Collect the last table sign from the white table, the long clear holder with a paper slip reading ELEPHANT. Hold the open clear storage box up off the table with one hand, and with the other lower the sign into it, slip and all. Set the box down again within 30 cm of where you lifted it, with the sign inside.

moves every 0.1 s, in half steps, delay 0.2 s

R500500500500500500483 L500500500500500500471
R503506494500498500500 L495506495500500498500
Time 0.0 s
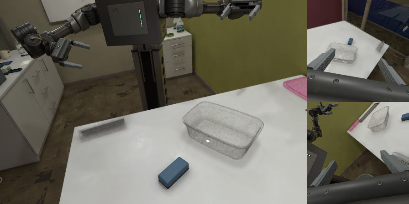C533 R412572464593537499482542411110e323567520 L577552467436539433428503570110e612561566

R506516487500494500476 L486516489503502496460
R513536472500488500500 L470532476506504491460
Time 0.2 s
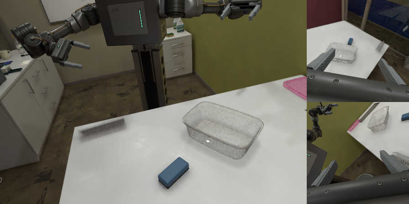C533 R412572464593537499482542411093e323567519 L577553467437539433428503570099e612561566

R520556457500480500500 L454550463511504486466
R526572446498476502500e556470429 L444562453512506482500
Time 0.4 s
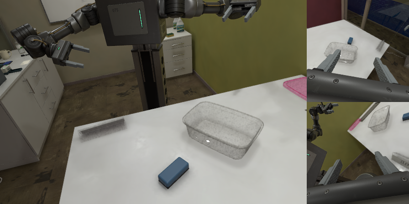C533 R413575462593537503486542410083e325566516 L574556465437542435429504571070e613561564

R527578442493474505500e567452423 L438568450512506482500
R525580442488474510500e580438417 L436570451508506481500
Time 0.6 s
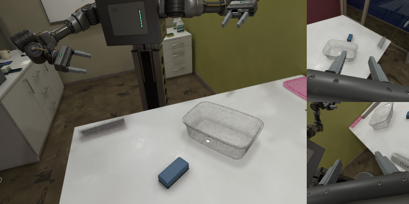C533 R416585455592538513496541409083e331564509 L567564459439550439432506573051e614559559

R524580446483474515500e593432417 L435572453505504483500
R520576449478476518500e597438428 L435570453503502482500
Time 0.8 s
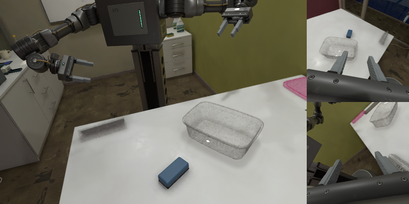C533 R419593449589541520504537407083e339558500 L560571454441556441434508574051e616556552

R515570454478478520500 L436570451501502484500
R510564457478480522500 L434570451499500486500
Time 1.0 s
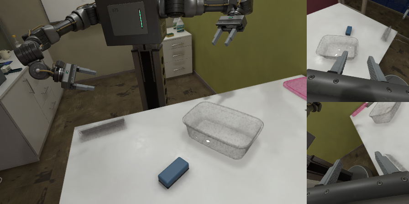C533 R421598445585547523508532405083e349551492 L555576450443559442434510575051e617554545

R509560461477482524500 L435570453496500487500
R509556465475484526500 L435570453492498486500
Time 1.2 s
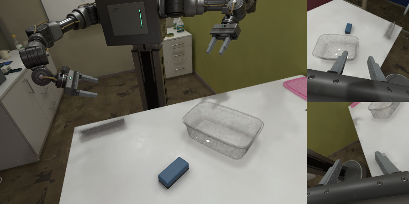C533 R422606439579556525514523404083e359547487 L547586444447562442436515575051e617552538

R508552467477486526500 L435570453490498486500
R506550469477486526500 L435570453488496488500
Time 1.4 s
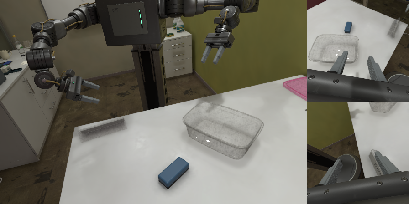C533 R423612436572565524518516403083e367545484 L540593439450563440436520574051e616549529

R503546470477486526500 L435570453486494489500
R503544472477486526500 L439570454485492491500
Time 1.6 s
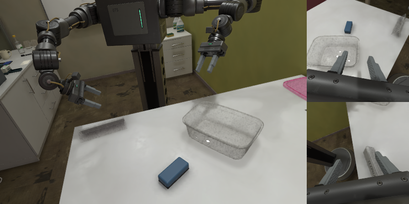C533 R423616433566571523521512403083e373545482 L535598435453563438437524573051e615547519

R503540472479488525500 L441566457485492493500
R502532476482490519500 L451554467487494494500
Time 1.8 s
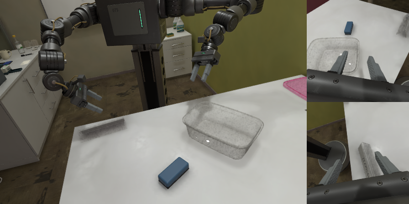C533 R424621430556580519526505404083e378544481 L527607430457561433435531570051e611546508

R503524484487492514500 L464538475489494496500
R501512492492496509500 L482520487492496499500
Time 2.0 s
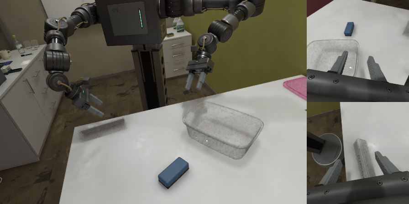C533 R424624428551584517529502404083e382544480 L523612427459559431435534568051e607546499

R500504498 L493508495
L498500500
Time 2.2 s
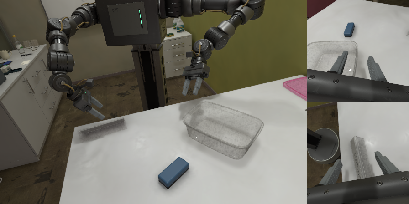C533 R424626427548586516531500405083e384545480 L521614425461558428434537566051e605548495

hold
hold
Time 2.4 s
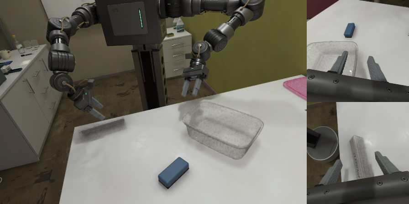C533 R424626427548587515530500405083e384544480 L521614425461557428434537565051e605548495

R502516502 L501512494500500500493
R505534505 L504528489500500498483
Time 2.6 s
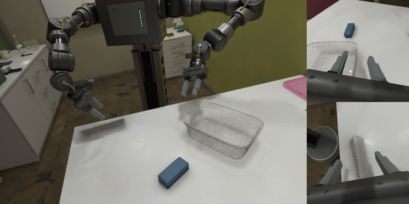C533 R424626427548587515530500405083e384544480 L521614425461557428434537565051e605548495

R509562506 L506550481
R511578504 L507564475500500500494
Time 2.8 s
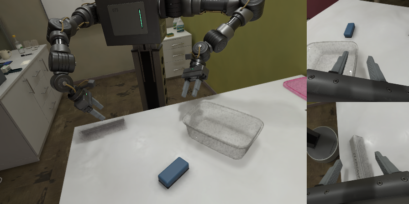C533 R425630427548587515530500405083e384547480 L521618424461558428434538565034e604549494

R509584504e536568503 L507564475
R504574501 L508550479
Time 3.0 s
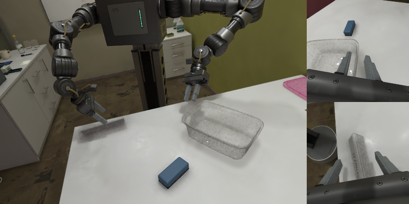C533 R426637428548586515530500405083e387552480 L522623422461558428434537565028e602551491

R504554503 L506532487
R502534502 L503518492
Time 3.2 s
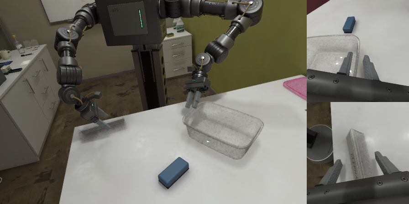C533 R426645428548586516530500405083e391559481 L522629419461558428434537566028e601553489

R498516500 L500508498
hold
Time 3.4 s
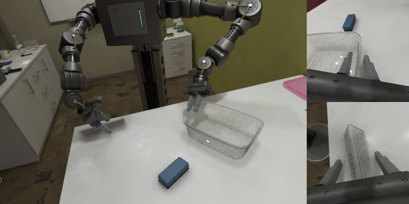C533 R427649428548586515530500405083e392562481 L523631418461558428434537565028e600554488

R500500500 L500500500
hold
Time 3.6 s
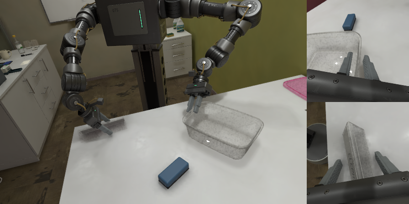C533 R426649428548587515530500405083e393563481 L523632418461557428434537565028e600555488

hold
hold
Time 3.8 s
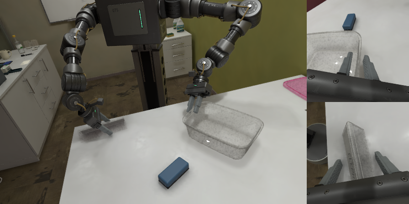C533 R427649428548587515530500405083e393563481 L523631418461558428434537565028e600555488

hold
R498504500
R500510500
R500512500
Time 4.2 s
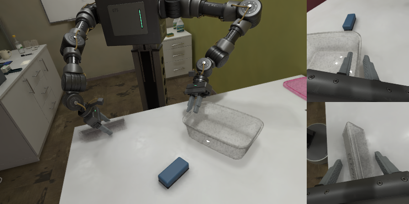C533 R427649428548587515530500405083e393563481 L523631418461558428434537565028e600555488

R500512500
R500512500
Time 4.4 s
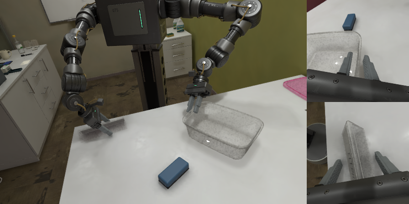C533 R427651428548586515530500405083e394564482 L523631418461558428434537565028e600555488

R500500500
hold
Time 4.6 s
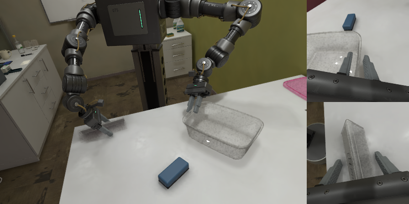C533 R427651428548586515530500405083e394565482 L523631418461557428434537565028e600555488

R500500500
hold
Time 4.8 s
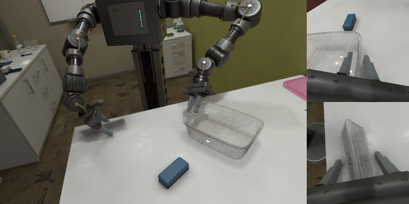C533 R427651428548587515530500405083e394565482 L523631418461557428434537565028e600555488

hold
hold
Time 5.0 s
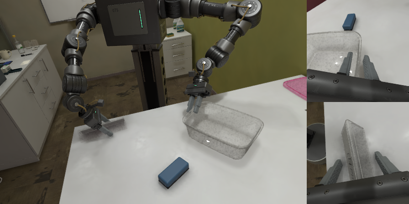C533 R427651428548586515530500405083e394564482 L523631418461558428434537565028e600555488

R500500500500500500474 L500500500500500500472
hold
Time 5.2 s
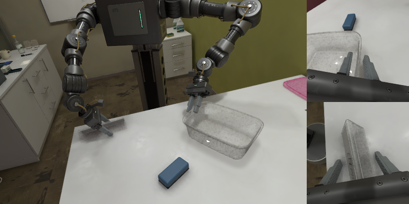C533 R427651428548587515530500405083e394564482 L523631418461558428434537565028e600555488

hold
hold
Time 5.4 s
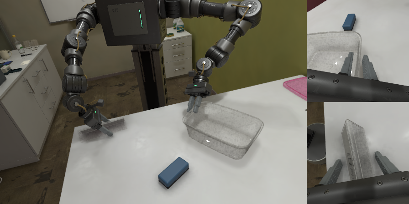C533 R427651428548586515530500405069e394564482 L523631418461558428434537565010e600555488

hold
hold
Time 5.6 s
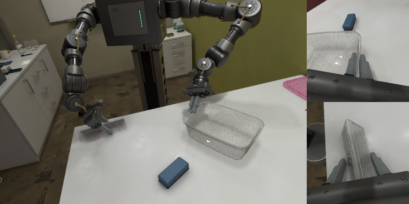C533 R427651428548586515530500405062e394564482 L523632418461557428434537565009e600555488

R500500502500500500495
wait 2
R500492500 L498484502500502500500
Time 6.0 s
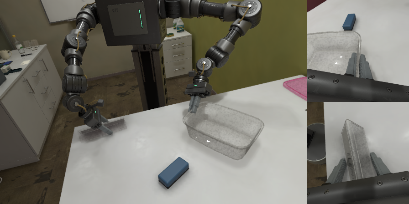C533 R427651428548586515530500405062e393564482 L523632418461557428434537565009e600555488

R500484500 L495466503500504500500
R498468500500498500500e477466494 L489446504498510500500
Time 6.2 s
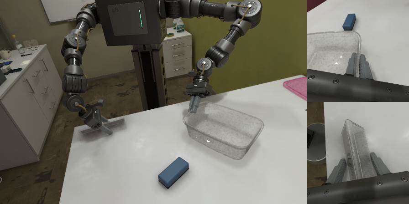C533 R427651428548587515530500405062e393564482 L523631418461558428434537565009e600554488

R496458499 L480440509498516498500
R496450499 L471450515498524498500
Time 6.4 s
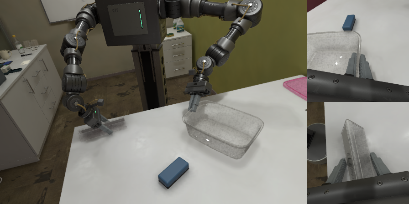C533 R427649428548586515530500405062e391561481 L522627418459558429435537567009e602552490

R498448500 L462464517500532500500
R496448497500498500500 L462478519500536500500
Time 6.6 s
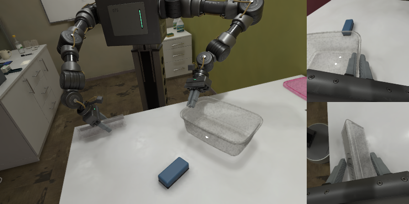C533 R426644428548587516531500405062e389557481 L520621419455558432440537571009e603550491

R496448497 L460482521498536500500
R494448497500498500500 L459488523498536500500
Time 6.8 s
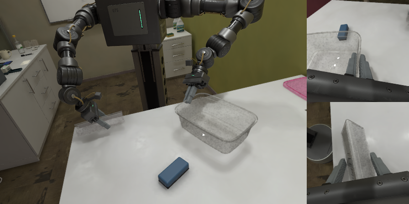C533 R426639428548587516531500405062e386552480 L516618421447558438449537578009e603549492

R494448497500498500500 L459488523498538500500
R494448497500496500500 L459490523498538500500
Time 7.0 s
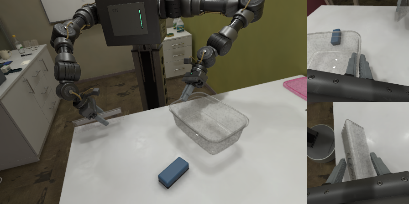C533 R426633427547587516532500405062e385548480 L511617424437558447463537585009e603549491

R496450497 L459490523498536500500e486488477
R496450497 L461492523500536500500
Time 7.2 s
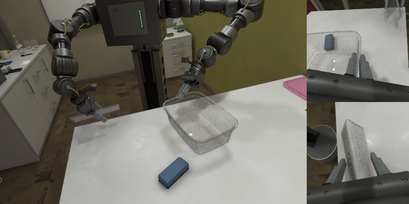C533 R425629427547587516533500405062e385544480 L508616426432557454472537588009e602548489

R496448497500498500500 L461490521498538500500
R498448500500496500500 L461492523498538500500
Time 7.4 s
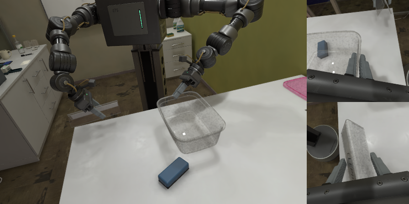C533 R425624426547587517534500406062e384541480 L504615428427557463483537591009e600547486

R504448501500494500500 L463492524498538500500
R508448501500494500500 L463492524500536500500
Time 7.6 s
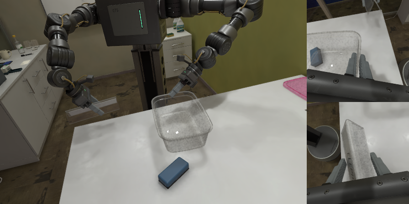C533 R424618426547587517534500406062e384537480 L500614430422557474496537593009e597546483

R510450502502494500500 L463492524498536500500
R510450502500494500500 L463492524498536500500
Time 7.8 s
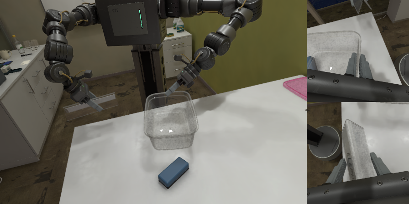C533 R425612426546587518537500407062e385533481 L495614434419557488512537592009e595545480

R512450502500494500500 L463492524498536500500
R513454505500494498500 L465492524498538500500
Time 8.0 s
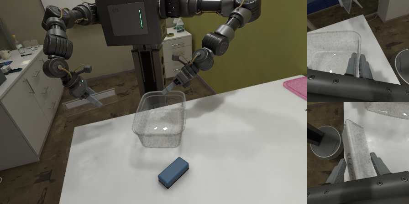C533 R426607426546587519539500408062e387530481 L491613436418557498524537590009e591545476

R519460508500494500500 L465494524498538500500
R528474511500494500500e520486502 L465494524498536500500e451484458
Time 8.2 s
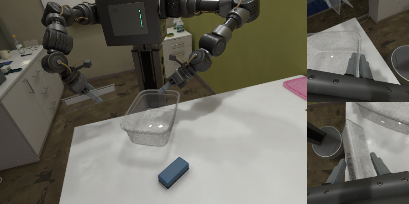C533 R427603426546587520540500408062e388527481 L488613438418558506533537587009e587543472

R538484515500494500500 L465494524498536500500e446480460
R543494518500492500500 L467494524498536502500
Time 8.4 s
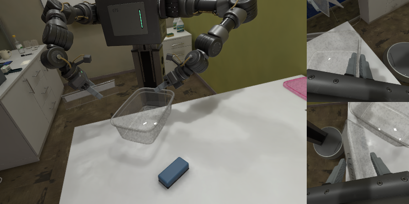C533 R430599428545587521543500409062e389525482 L484612441421558520547537580009e582542468

R545498521500492500500 L467494524500538502500
R547500521500494500500 L467494524500538500500
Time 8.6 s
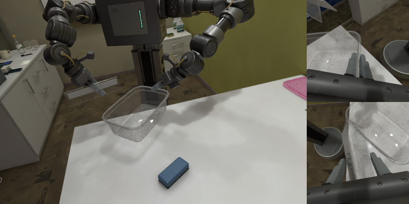C533 R433598429545587522544500410062e391524482 L481612443423558527555537575009e577540464

R547498521500494500500 L467494522498536500500
R545498521500494500500 L470496521498534500500
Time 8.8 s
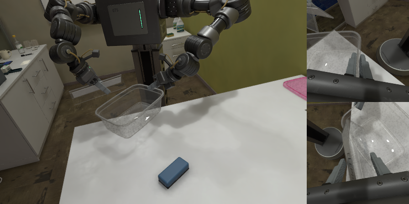C533 R440598431544587523547500412062e393524482 L477611446429557540567537564009e570539460

R541498518500494500500 L474496520500534502500
R532500514 L479496516500526502500
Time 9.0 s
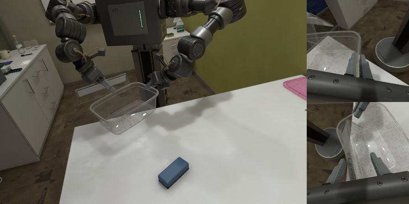C533 R444598433543587524549500413062e395523482 L474610448435558549574537556009e564537456

R521500510500498498500 L486496510500516500500
R511498506 L493498505500508500500
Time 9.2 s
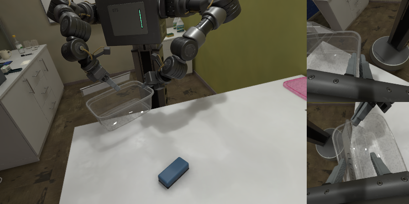C533 R447598435543587525550500414062e396523482 L472610450439557555579538549009e558536454

R504498503
hold
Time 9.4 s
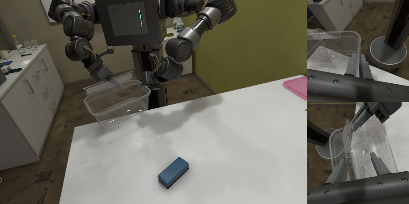C533 R449598435543586525551500414062e396523482 L471610450442558557581537545009e555535453

hold
R500512500
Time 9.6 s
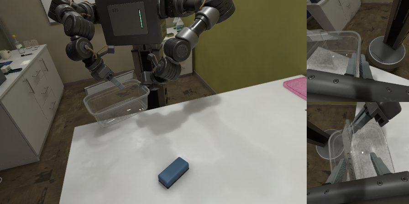C533 R449598436544586525551500414062e396523482 L471610450442558558581537545009e555535453

R500526500
R502550502
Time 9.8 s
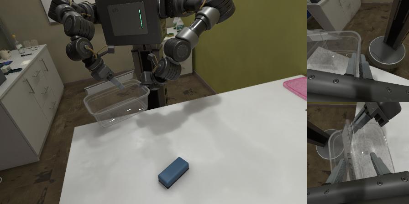C533 R449598435544586525551500414062e396524481 L471610450442557558581537545009e555535453

R502568502 L500498500
R504580503500500502500
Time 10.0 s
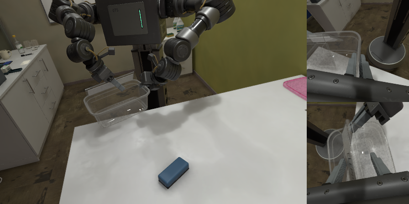C533 R449602435544586525551500414062e396527481 L471610450442558558581537545009e555535453

R504582503
R506576503
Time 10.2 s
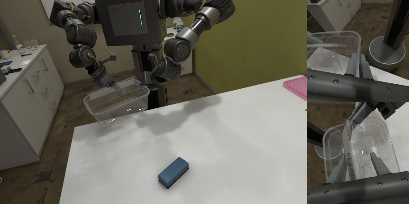C533 R450609436543586526551500414062e397532480 L471610450442558558581537545009e555535453

R506564503
R504552503
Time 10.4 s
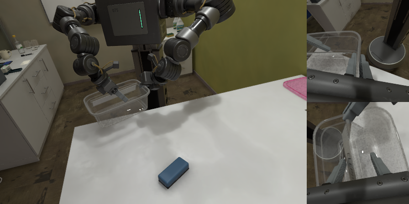C533 R450618436543587526551501414062e398537480 L471610450442558558581537545009e555535453

R504538503
R502524502
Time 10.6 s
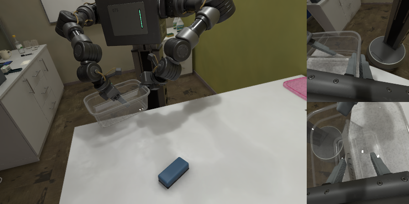C533 R451625436543587526551500414062e399541479 L471610450442558558581537545009e555535453

R500512502
hold
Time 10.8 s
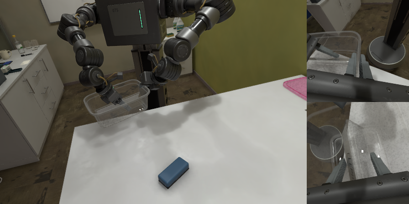C533 R451628436543587526551500414062e400543479 L471610450442558558581537545009e555535453

R500500500
hold
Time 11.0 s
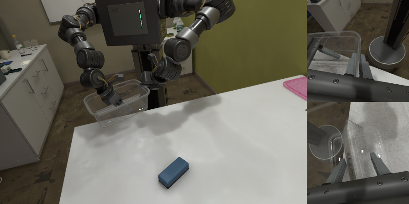C533 R451629437543587525551500414062e399544479 L471610450442557558581537545009e555535453

hold
R500500502500500500514
hold
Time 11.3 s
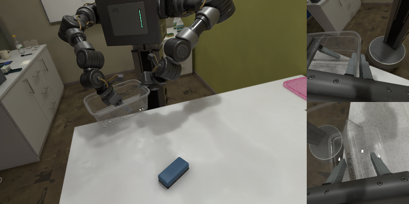C533 R451629436543587525551500414062e400544479 L471610450442558558581537545009e555535453

hold
hold
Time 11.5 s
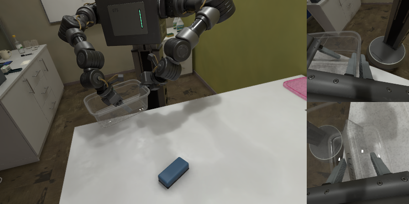C533 R451629437543586526551500414070e399544479 L471610450442557558581537545009e555535453

hold
hold
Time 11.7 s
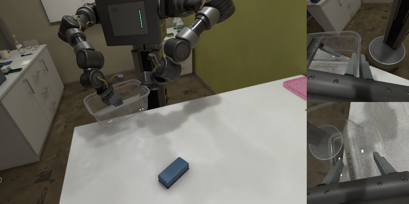C533 R451629437543587526551500414076e399544479 L471610450442558558581537545009e555535453

R500484500
R500464500
R500432500
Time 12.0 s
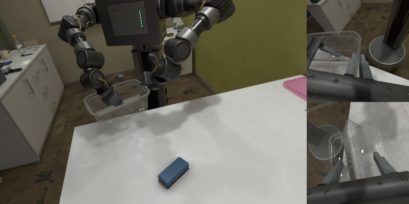C533 R451628437543587526551500414076e399543479 L471610450442558558581537545009e555535453

R500410502e489442504
R500394502500500498500e489438506
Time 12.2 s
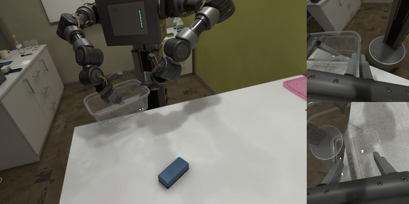C533 R451622437543587525551500414076e398539480 L471610450442558558581537545009e555535453

R501394504503500496500e490436508 L502500502
R501406508506500489500e482450509 L512502502498496502500
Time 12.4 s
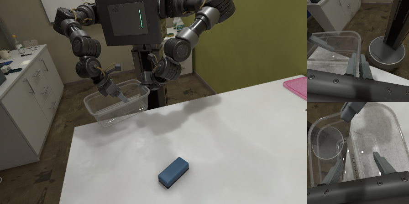C533 R451612437543587525551500414076e397532480 L471610450442558558581537545009e555535453

R499426514512500482500e474472507 L526504501498490502500
R498444520517500475500 L549508501500480502500
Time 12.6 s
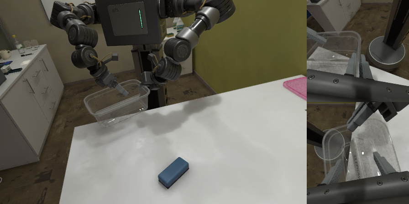C533 R451601437546585527551500414076e395526481 L472610451442558557581537545009e556535453

R498454522518500469500 L569512503500472502500
R498462524518500467500 L585516502499466504500
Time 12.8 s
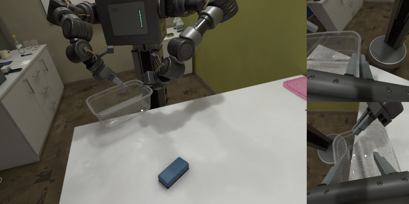C533 R451595439553579531550500414076e391525481 L476611450438558553578537550009e562536456

R498466524518500469500 L591516503499466504500
R499472518515498476500 L589518502500466502500
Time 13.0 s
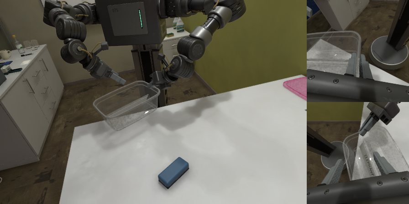C533 R451591441561570536550500414076e385527481 L485613451432558545571538559009e574538462

R498482512509498483500 L589520502500466500500
R499490506506500491500 L587526502500466500500
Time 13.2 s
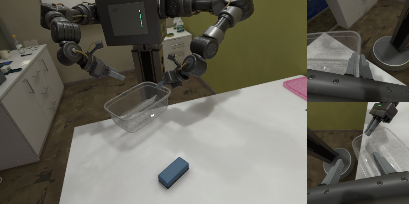C533 R450588443567563539551500414076e382529482 L494615451426557536563538568009e584540469

L583532501500468502500
L565544502498474502500
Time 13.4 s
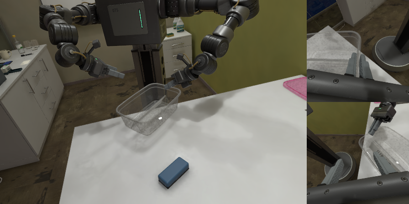C533 R450587444570559541551500414076e381530482 L503618451423557527554538575009e592542477

L546554502498482500500
L526552501500490500500
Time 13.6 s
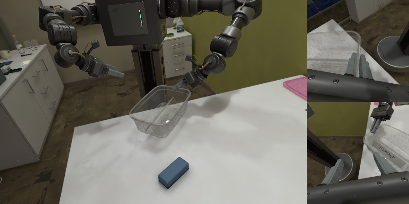C533 R450587444570559541551500414076e381530482 L510622451420557519546538580009e598545484

L513544498
L502528498
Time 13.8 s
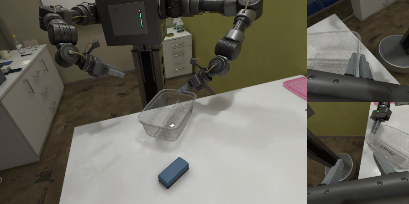C533 R450587444570559541551500414076e381530482 L514629451419557516542538582009e599547485

L500514500
hold
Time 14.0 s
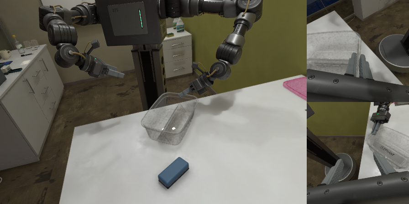C533 R450587444570559541551500414076e381530482 L514631451419557516543537582009e598549484

hold
hold
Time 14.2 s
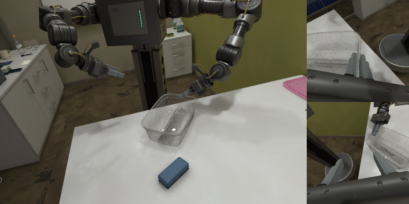C533 R450587444570559541551500414076e381530482 L514632451419557515543538582009e598549484

L500500500498498500531
R500500500
hold
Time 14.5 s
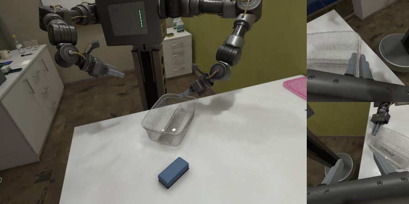C533 R450587444570559541551500414076e381530482 L514632451419557515543538582009e598549484

hold
hold
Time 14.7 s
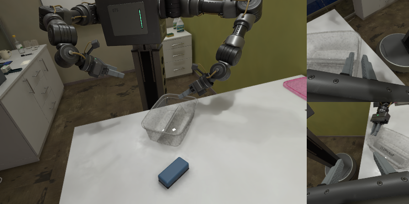C533 R450587444570559541551500414076e381530482 L514632451419557514542538582035e598549485

hold
L500498502
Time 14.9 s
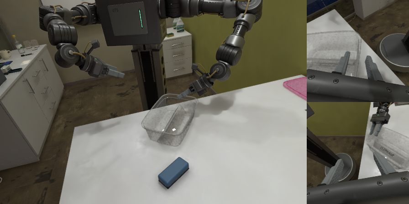C533 R450587444570559541551500414076e381531482 L514632451419557514542538582040e598549485

L505488505
L511472508500500500518
L518448513
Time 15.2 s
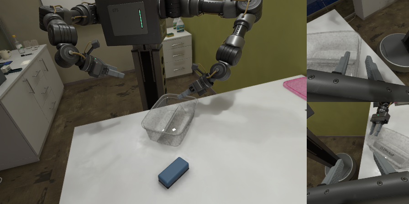C533 R450587444570559541551500414076e381531482 L514631451419557514542538582040e599548485

L525430519500500500530
L531418522
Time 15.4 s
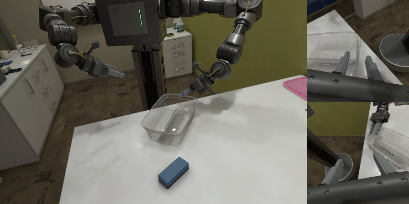C533 R450587444570559541551500414076e381531482 L515628452419557514542538582044e601547489

L531420522
L523438517502502500500
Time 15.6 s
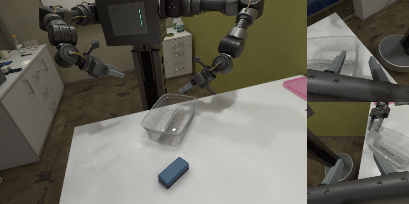C533 R450587444570559541551500414076e381531482 L518620454419557514542539582070e605545495

L514458511
L505480505
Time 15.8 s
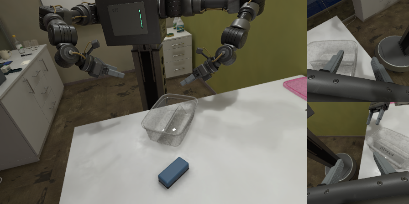C533 R450587444570559541551500414076e381531482 L522611457419557514542539582070e608544500

L502492502
hold
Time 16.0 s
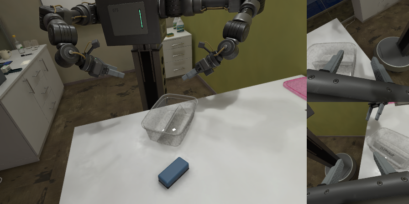C533 R450587444570559541551500414076e381531482 L523609457419557515542538582070e608544501

hold
hold
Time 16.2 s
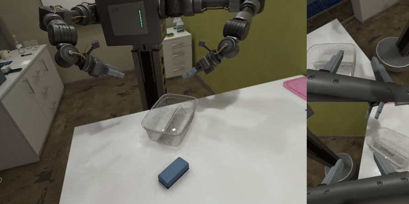C533 R450587444570559541551500414076e381531482 L523608457419557515542538582070e609544502

hold
hold
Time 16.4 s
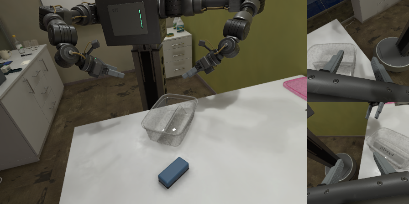C533 R450587444570559541551500414076e381531482 L523608457419557515542538582070e609544502

hold
hold
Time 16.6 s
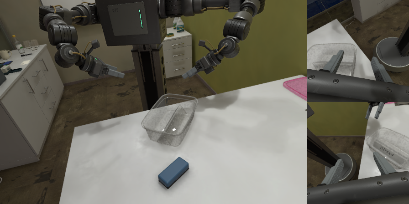C533 R450587444570559541551500414076e381531482 L523608457419557515542538582070e609544501

hold
hold
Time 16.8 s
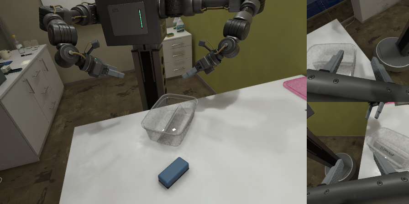C533 R450587444570559541551500414076e381530482 L523608457419557515542538582070e609544501

hold
hold
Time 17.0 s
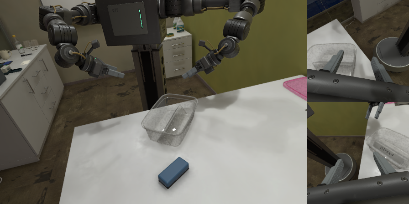C533 R450587444570559541551500414076e381530482 L523608457419557515542538582070e609544501

done
